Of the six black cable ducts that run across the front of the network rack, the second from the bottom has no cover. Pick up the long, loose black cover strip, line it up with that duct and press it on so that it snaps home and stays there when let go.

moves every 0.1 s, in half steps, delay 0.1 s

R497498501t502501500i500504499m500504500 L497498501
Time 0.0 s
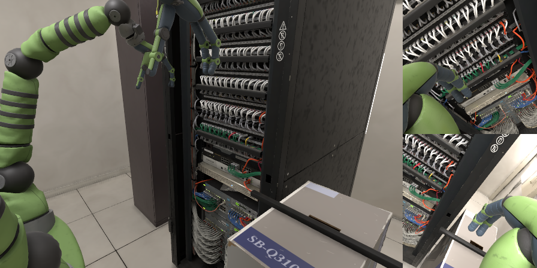C518 R492504367500600500575500566118t515472641i523610644m506610644e416506302 L458521462500600500425500434118t515527641i523390644m506390644e350503451

Rt499510503i500508498m500509500
Rt496509501
Rt492508502
Rt494512503
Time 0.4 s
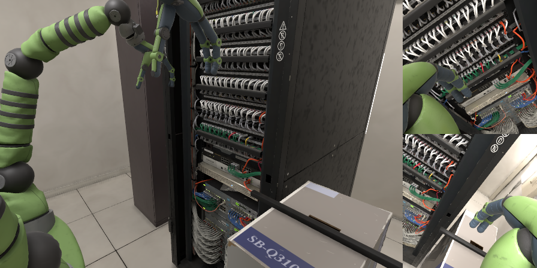C518 R492504368500600500575500566118t513481643i523618642m506619644e416506302 L458521462500600500425500434118t515527641i523390644m506390644e350503451

Rt497513504
Rt500513504
Rt501509502
Rt501509501
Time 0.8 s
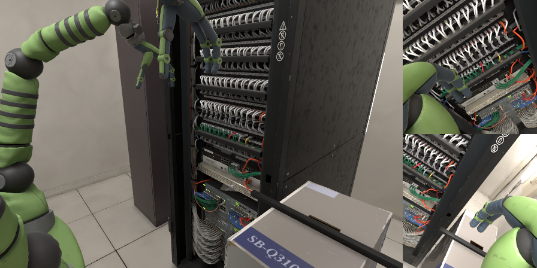C518 R492504368500600500575500566110t509493647i523618642m506619644e416506302 L458521462500600500425500434118t515527641i523390644m506390644e350503451

Rt502510501
Rt501506501
Rt501505501
Rt501506501
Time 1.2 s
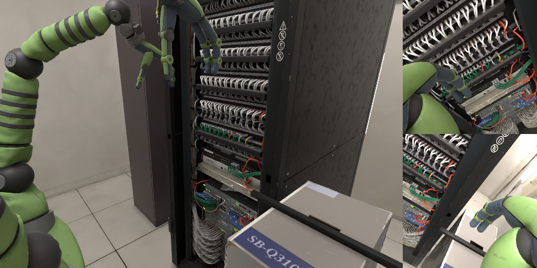C518 R492504368500600500575500566099t510505648i523618642m506619644e416506302 L458521462500600500425500434118t515527641i523390644m506390644e350503451

hold
Rt501506501
Rt501506500
Rt501507500
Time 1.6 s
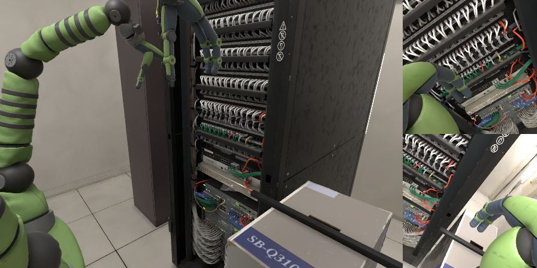C518 R492504368500600500575500566092t511511650i523618642m506619644e416506302 L458521462500600500425500434118t515527641i523390644m506390644e350503451

R494498499t501509500
Rt501507501
Rt501507500
Rt501509500
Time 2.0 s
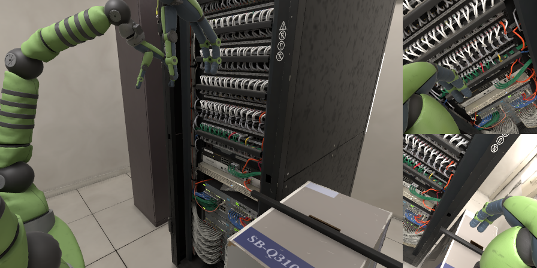C518 R491504367500600500575500566083t513520650i523618642m506619644e416506302 L458521462500600500425500434118t515527641i523390644m506390644e350503451

Rt502512499
Rt502512499
Rt502512499
R500500500t501503500
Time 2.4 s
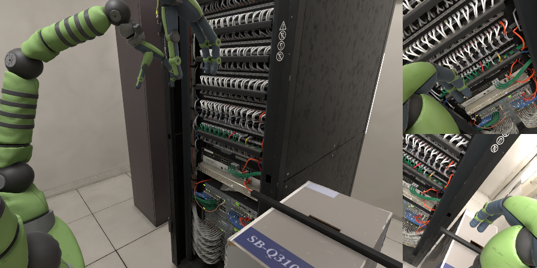C518 R491504367500600500575500566070t515534649i523618642m506619644e416506302 L458521462500600500425500434118t515527641i523390644m506390644e350503451

R512514503t501503500
R532532505t500503500
R556556508t500503499
R575574510t500503499
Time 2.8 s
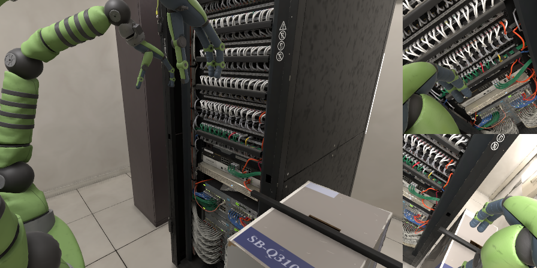C518 R495507368500600500575500566065t515539649i523618642m506619644e416506302 L458521462500600500425500434118t515527641i523390644m506390644e350503451

R586586512t501506498
R589590511t501507498
R589590511t501507497
R589590511t502508497
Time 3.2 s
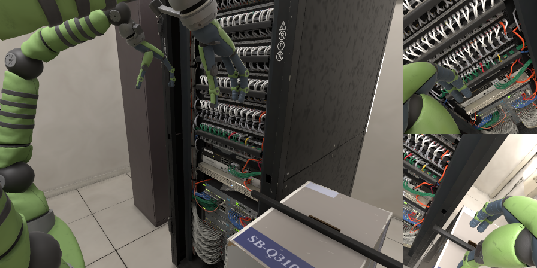C518 R509522370499600500575501566059t516545647i523618642m506619644e420506304 L458521462500600500425500434118t515527641i523390644m506390644e350503451

R590590514
R590590514t501504499
R588590513
R589588511
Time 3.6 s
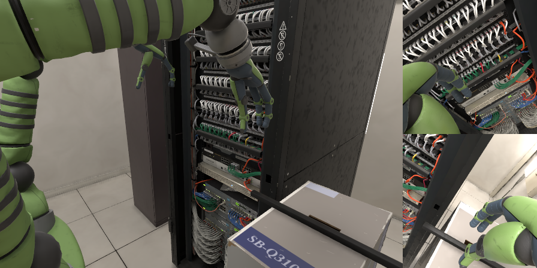C518 R525538372499600500575501566052t518551644i523618642m506619644e427505308 L458521462500600500425500434118t515527641i523390644m506390644e350503451

R589588511
R589590511
R588590513
R586590512
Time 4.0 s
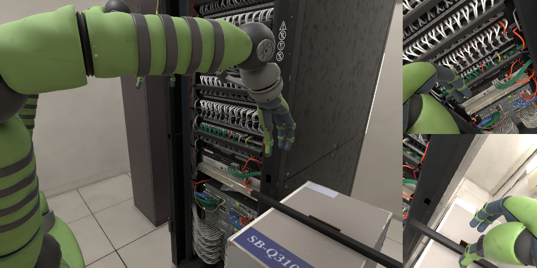C518 R541553374499600500575501566052t518552644i523618642m506619644e437505315 L458521462500600500425500434118t515527641i523390644m506390644e350503451

R584592511
R583594510
R580598510
R575600510
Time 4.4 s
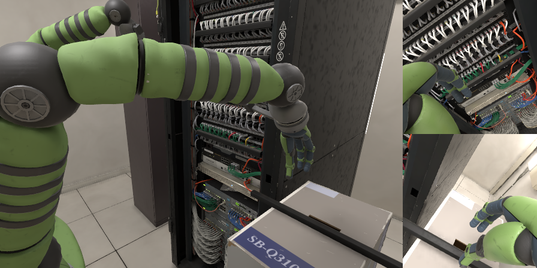C518 R556569376499600500575501566052t518552644i523618642m506619644e449508323 L458521462500600500425500434118t515527641i523390644m506390644e350503451

R569604509
R563604507
R551600507
R541588506
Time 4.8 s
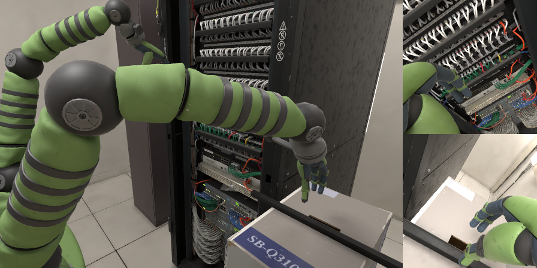C518 R568587378499600500575501566052t518552644i523618642m506619644e461513329 L458521462500600500425500434118t515527641i523390644m506390644e350503451

R529568506
R519548504
R509526501
hold
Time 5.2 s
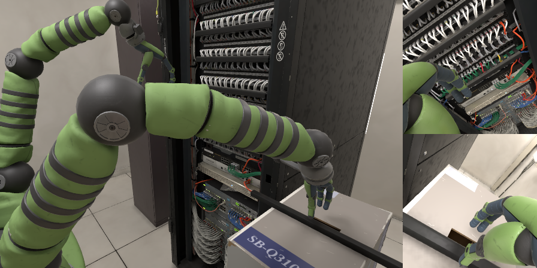C518 R574599378500600500575500566052t518552644i523618642m506619644e469517332 L458521462500600500425500434118t515527641i523390644m506390644e350503451

R497500501
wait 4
R497496501
hold
hold
hold
R497500501
R496504500
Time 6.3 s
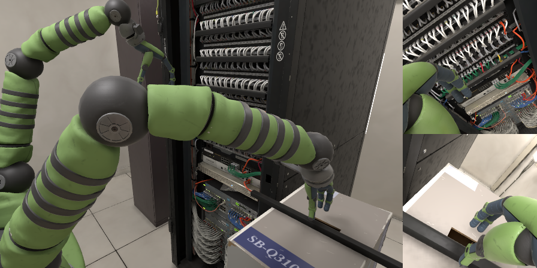C518 R574600378500600500575500566052t518552644i523618642m506619644e470518333 L458521462500600500425500434118t515527641i523390644m506390644e350503451

R496508500
R496510500
R496512500
R496512500
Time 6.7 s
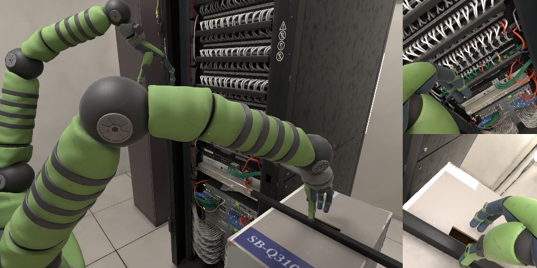C518 R574602378500600500575500566052t518552644i523618642m506619644e470518333 L458521462500600500425500434118t515527641i523390644m506390644e350503451

R496512500
R497512498
R497512498
R497512498
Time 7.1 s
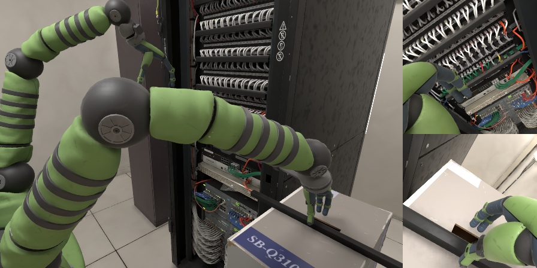C518 R574604378500600500575500566052t518552644i523618642m506619644e470518332 L458521462500600500425500434118t515527641i523390644m506390644e350503451

R497512501
R497512501
R497510501
R497508501
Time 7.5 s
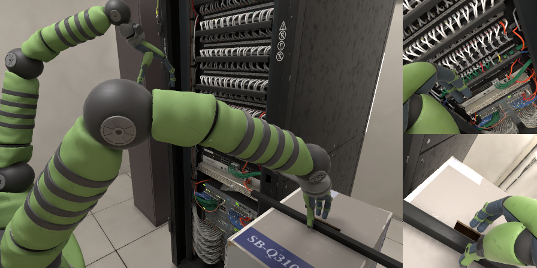C518 R574607378500600500575500566052t518552644i523618642m506619644e471519332 L458521462500600500425500434118t515527641i523390644m506390644e350503451

R497508501501500498500
R497506501
R496506500
R497504501
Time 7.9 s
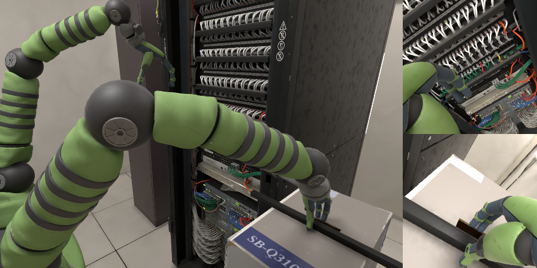C518 R574609378500600500575500566052t518552644i523618642m506619644e472519332 L458521462500600500425500434118t515527641i523390644m506390644e350503451

R497504501
R497504501
R496506500
R496508500
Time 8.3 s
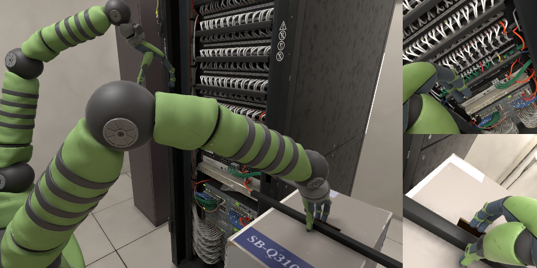C518 R574610378500600500575499566052t518552644i523618642m506619644e472519332 L458521462500600500425500434118t515527641i523390644m506390644e350503451

R497496501t499499501
Rt499497501
Rt499496501
Rt500499500
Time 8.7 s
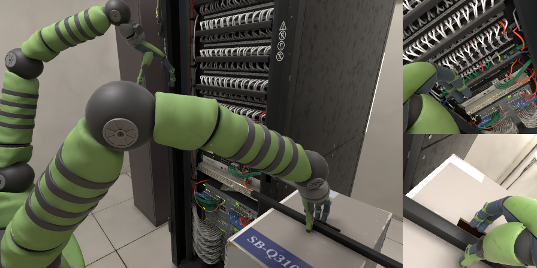C518 R574610378500600500575499566053t517551645i523618642m506619644e472519332 L458521462500600500425500434118t515527641i523390644m506390644e350503451

R497498498t501502499
Rt501505498
Rt500498500i500491502m500490501
Rt499495501i501486503m500486502
Rt503519495i502486503m500486502
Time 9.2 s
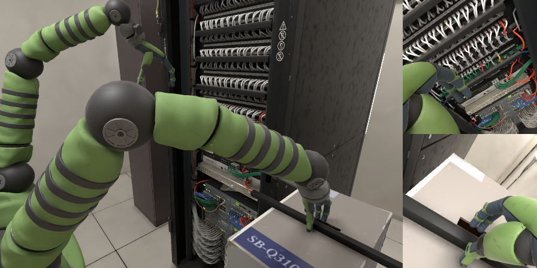C518 R574610378500600500575499566049t518553644i523616642m506617644e472519332 L458521462500600500425500434118t515527641i523390644m506390644e350503451

Rt505525492i501486502m500486501
Ri500486501m500486500
Rt502512495i499486501m500486500
Rm500486500
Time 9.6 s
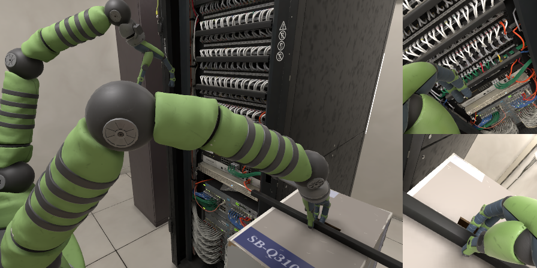C518 R574610378500600500575499566022t521566641i525602645m506602646e472519332 L458521462500600500425500434118t515527641i523390644m506390644e350503451

Ri500486501m501486499
Rt500513495
hold
Rt499515494
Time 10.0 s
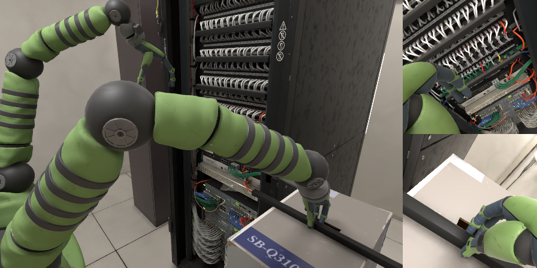C518 R574609378501600501575499566021t521563642i525599646m507599646e472519332 L458521462500600500425500434118t515527641i523390644m506390644e350503451

Ri499489501m500489500
hold
hold
R491478504500500500500
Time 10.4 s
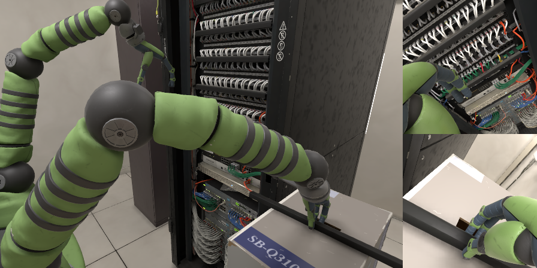C518 R574609378501600501575499566021t518563642i525598646m507599646e472519332 L458521462500600500425500434118t515527641i523390644m506390644e350503451

R486454512502500497500
R471422529507500492500
R457402544511500486500t506515494
R443404564516500481500t508515494
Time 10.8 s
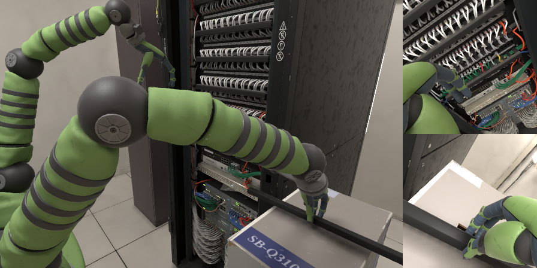C518 R573606379502600501575498566021t518562642i525598646m507599646e469517331 L458521462500600500425500434118t515527641i523390644m506390644e350503451

R432416578518500478500t508515494
R424438589520500477500t504515494m500492500
R418454598523500474500t497516494
R415468600524498475500t492516494m501494500
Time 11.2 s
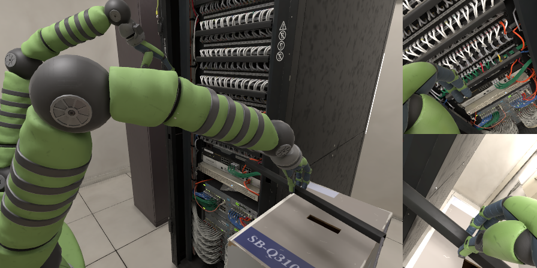C518 R564591391512599510574484565020t525562642i525598646m507595646e457510328 L458521462500600500425500434118t515527641i523390644m506390644e350503451

R416474599524498475500
R428480585519500479500
R444484567515500483500t508514495m500489500
R453486556513500487500t512514495
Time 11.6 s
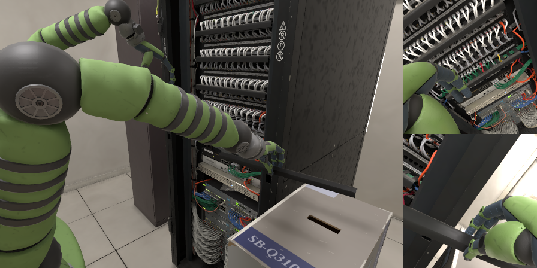C518 R551585408527593523570464562021t515562642i525597646m507599647e448507325 L458521462500600500425500434118t515527641i523390644m506390644e350503451

R457488549510500487500t512514495i499489501
R449488558514500485500
R436484576517500480500t498515494m500494499
R425482595522500476500t493514494i500488500
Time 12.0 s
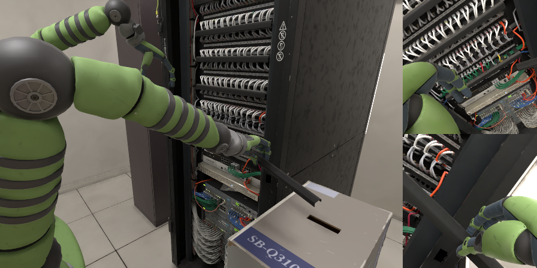C518 R544583419535589530567454559019t527562642i525598646m507594647e446506326 L458521462500600500425500434118t515527641i523390644m506390644e350503451

R420482606523500474500
R423486610523500474500e506496557
R426488612524500472500t502515494m500492499
R428490613524500472500m500491499
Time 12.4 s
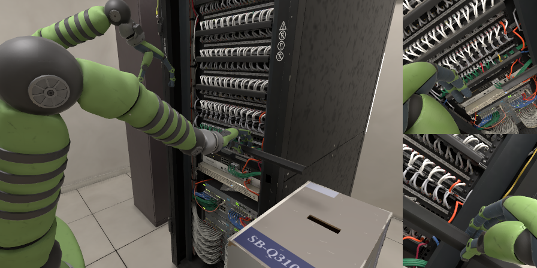C518 R533580435546579540559439552021t519560642i525596646m507596647e446505331 L458521462500600500425500434118t515527641i523390644m506390644e350503451

R432492615524500472500m500490499
R435494617525500473500
R438496619525498473500t501516494
R438498619524498472500t500516494
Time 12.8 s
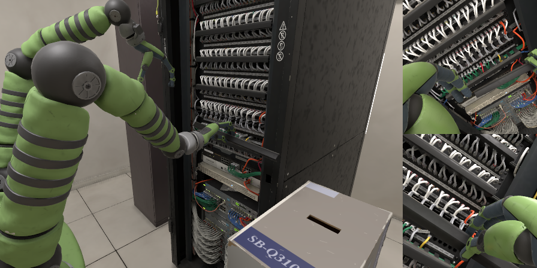C518 R521578458559562551547422541021t520560642i525596646m507595647e448506347 L458521462500600500425500434118t515527641i523390644m506390644e350503451

R440498620524500472500
R445500621525500470500e494542648
R453500621528500468500e491554653
R472500618529500466500
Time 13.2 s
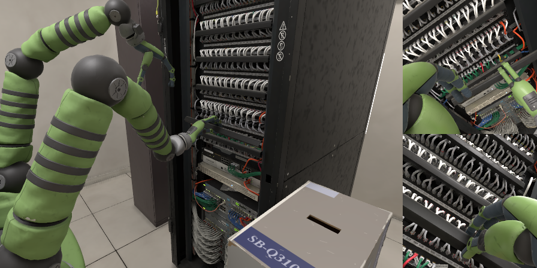C518 R512576479568544559533410529021t519560641i525596646m507595647e450511369 L458521462500600500425500434118t515527641i523390644m506390644e350503451

R489502612530500465500
R512504600530500465500
R530508590532498466500
R541508576529498466500
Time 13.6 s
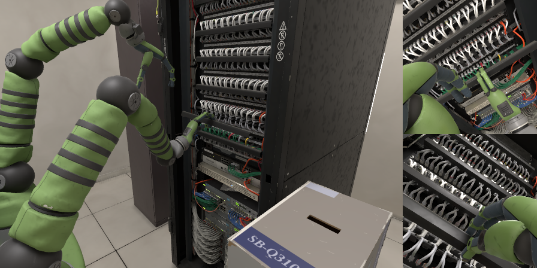C518 R509576499574520564514402513021t519560641i525596646m507595647e450523394 L458521462500600500425500434118t515527641i523390644m506390644e350503451

R545508562526500471500
R538504546520500477500
R530502532515500483500
R518500517509500489500
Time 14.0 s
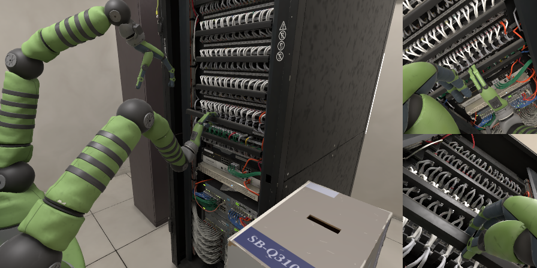C518 R517576511575496566497400498021t519560641i525596646m507595647e454539409 L458521462500600500425500434118t515527641i523390644m506390644e350503451

hold
R502498501
hold
hold
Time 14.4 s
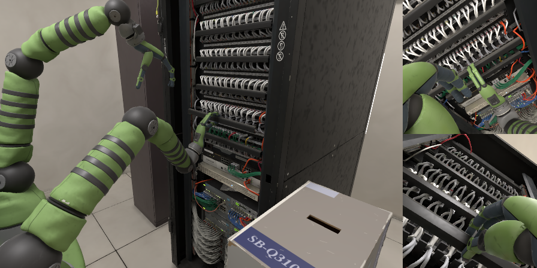C518 R519576514575490565492400494021t519560641i525596646m507595647e455544412 L458521462500600500425500434118t515527641i523390644m506390644e350503451

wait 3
R499498497
R500498496
hold
hold
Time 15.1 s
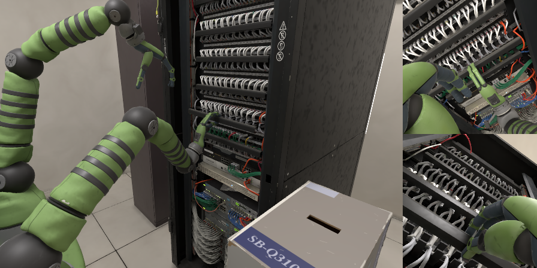C518 R519576514575490565492400494021t519560641i525596646m507595647e455544412 L458521462500600500425500434118t515527641i523390644m506390644e350503451

hold
R500496500501500498500
R510494506500500496500
R523490516499502495500
R534492525500502493500
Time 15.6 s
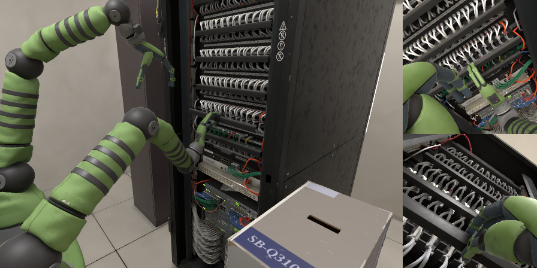C518 R520576514575489565491401494021t519560641i525596646m507595647e455545412 L458521462500600500425500434118t515527641i523390644m506390644e350503451

R536496529502502492500
R530498525506500494500
R522498518506500494500
R514498511
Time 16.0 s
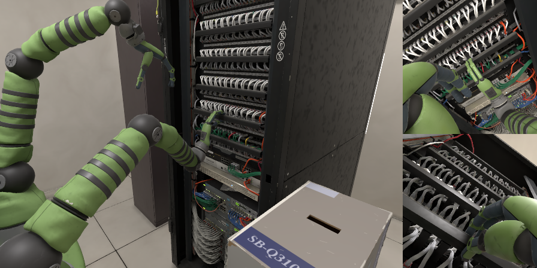C518 R526575519575485564487401492021t519560641i525596646m507595647e457551415 L458521462500600500425500434118t515527641i523390644m506390644e350503451

R509498508502500497500
hold
R500492500
hold
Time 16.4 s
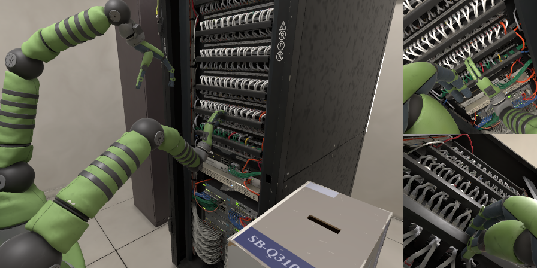C518 R528575521575483564485401491021t519560641i525596646m507595647e458554417 L458521462500600500425500434118t515527641i523390644m506390644e350503451

R499490497
R500490500499500502500
R500490500497500505500
R500492500496500507500
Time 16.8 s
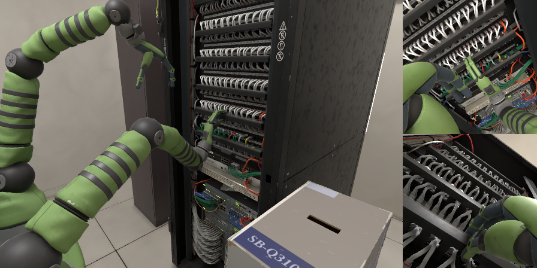C518 R528574521575484564486401492021t519559641i525595646m507595647e458554416 L458521462500600500425500434118t515527641i523390644m506390644e350503451

R502492501494500506500
R502494501495500504500
R502496501495500504500
hold
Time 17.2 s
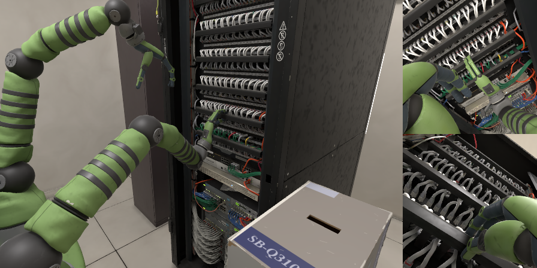C518 R529574521575488565489401495021t519559641i525595646m507594647e458551415 L458521462500600500425500434118t515527641i523390644m506390644e350503451

hold
hold
R503498499t504517494
R504498500m500491499
R507498504i500491500
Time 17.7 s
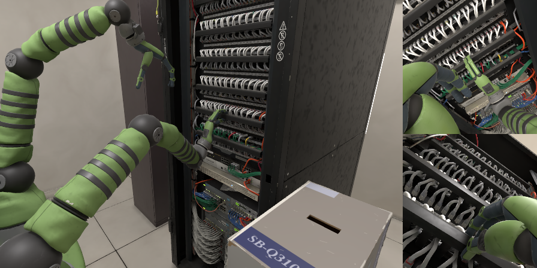C518 R529574521575490565490401496021t519559641i525595646m507594647e458551415 L458521462500600500425500434118t515527641i523390644m506390644e350503451

R508498507i500490500m500490499
R508500507t502517494i499489500
R511500509t501517494i499488500
R515500514
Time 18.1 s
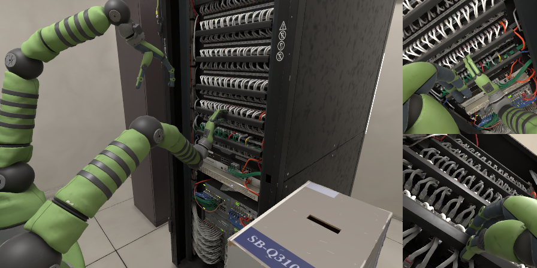C518 R530574522575489565490401495021t520559641i525595646m507594646e458552415 L458521462500600500425500434118t515527641i523390644m506390644e350503451

R519500516
R520502517
R522500518
R524500519t504517494
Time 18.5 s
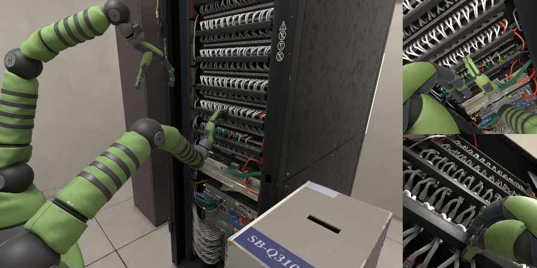C518 R530574522575487565489401494021t519559641i524595646m507594646e459555416 L458521462500600500425500434118t515527641i523390644m506390644e350503451

R524500519
R524498519t505516495 L500500500
hold
hold
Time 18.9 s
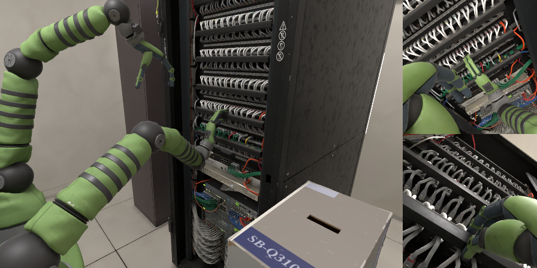C518 R531574523574485565487401492021t519559640i524596646m507594646e459557417 L458521462500600500425500434118t515527641i523390644m506390644e350503451

hold
R514498511
R507498504
R499496497
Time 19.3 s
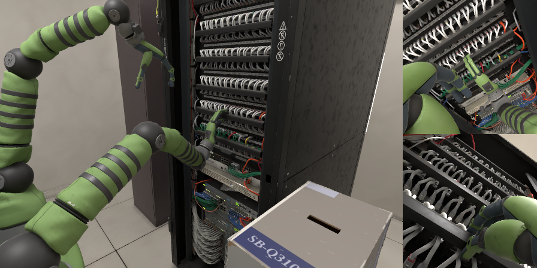C518 R531574523574484565487401492021t520559641i524596646m507594645e459557417 L458521462500600500425500434118t515527641i523390644m506390644e350503451

R494496494
R491496492 L498498499
R489496491
hold
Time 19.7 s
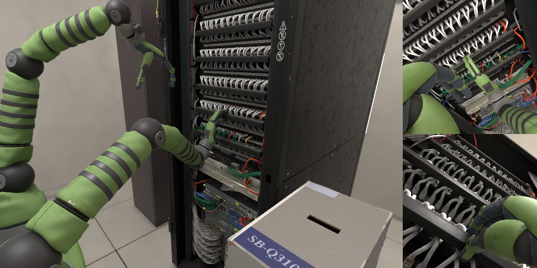C518 R530574522575487565488401494022t521558641i525596646m507594646e459554416 L458521462500600500425500434118t515527641i523390644m506390644e350503452

R491498492t500518494
Rt498518494m500490499
Rt497519494
Ri500488500 L498498496
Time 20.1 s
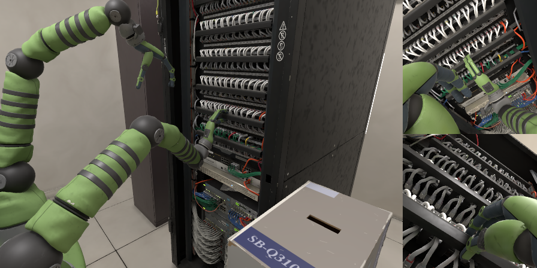C518 R530574522575490565490401496021t520558641i525594646m507594646e458552415 L458521462500600500425500434118t515527641i523390644m506390644e350503451

R494498494m500489499
Rt495486503i500513500m500518500
Rt496478504i500516499m501526498
Rt498472504i499521496m501526497
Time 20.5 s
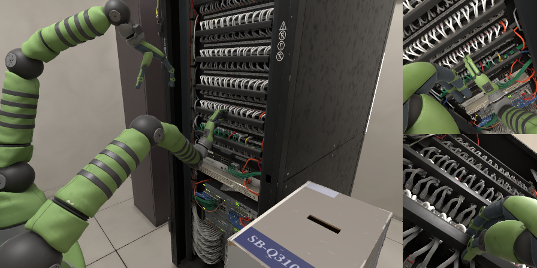C518 R530574522575490565491401496021t518558641i525594646m507594647e458551415 L458521462500600500425500434118t515527641i523390644m506390644e350503451

Rt502483502i499510497m500509497
Rt502492501i499500499m499494499
R498500499t500495501i500495501m498490500
Rt499495501
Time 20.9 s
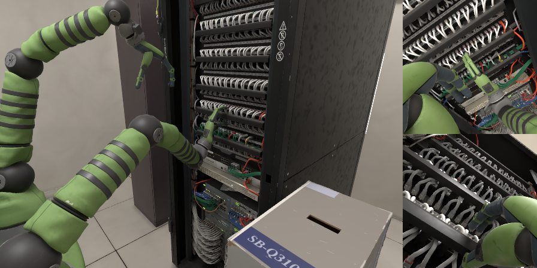C518 R529574521575490565490401496067t516533646i524613643m508616644e458551415 L458521462500600500425500434118t515527641i523390644m506390644e350503451

Rt499496500i500498500m499497500
Rt499497500
hold
hold
R488498488t500499500
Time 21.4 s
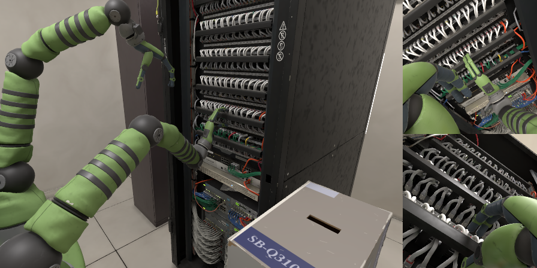C518 R529574522575490565490401496067t515527647i524609644m506609644e458551415 L458521462500600500425500434118t515527641i523390644m506390644e350503451

R473498475
R450494454497500505500
R434492440492500509500
R427492435486500515500
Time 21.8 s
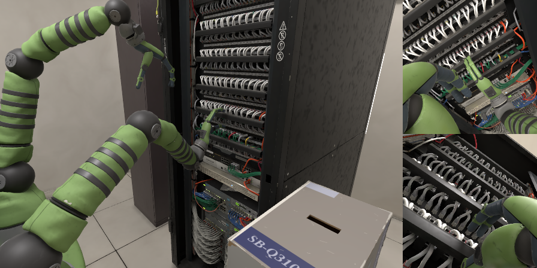C518 R524574517575492565492400497068t515526647i524609644m506609644e457547413 L458521462500600500425500434118t515527641i523390644m506390644e350503451

R431492440483500520500
R445492451483500520500
R460492462485500517500
R475496476
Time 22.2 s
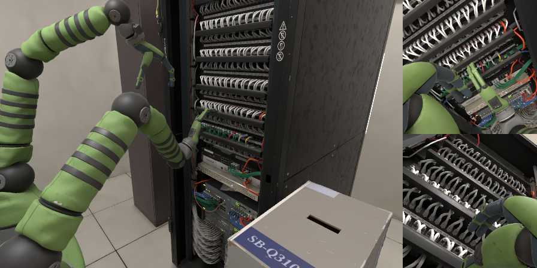C518 R513574507576506565503400506068t515526647i524609644m506609644e452533404 L458521462500600500425500434118t515527641i523390644m506390644e350503451

hold
hold
hold
hold
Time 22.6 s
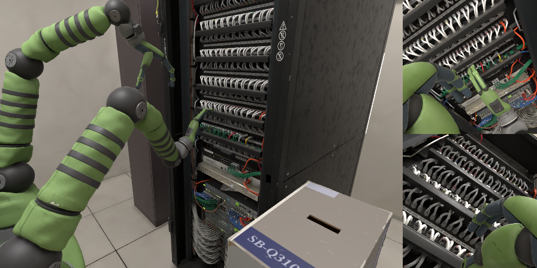C518 R511574506575510565505401509068t515526647i524609644m506609644e450529400 L458521462500600500425500434118t515527641i523390644m506390644e350503451

hold
hold
hold
hold
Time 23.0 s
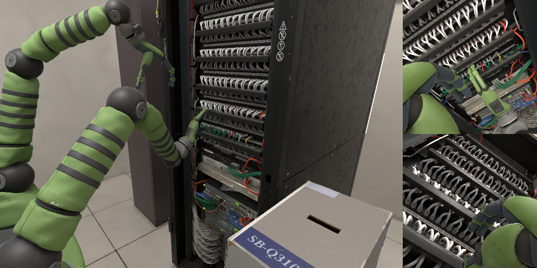C518 R511574505575510565505401509068t515526647i524609644m506609644e450529400 L458521462500600500425500434118t515527641i523390644m506390644e350503451

hold
hold
hold
hold
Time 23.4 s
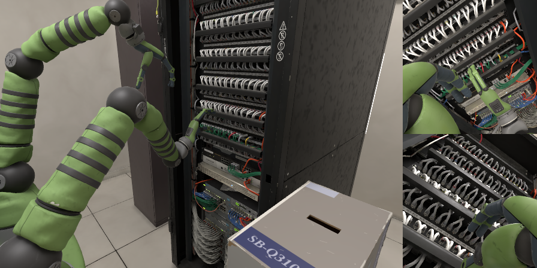C518 R511574505575510565505401509068t515526647i524609644m506609644e450529400 L458521462500600500425500434118t515527641i523390644m506390644e350503451

done
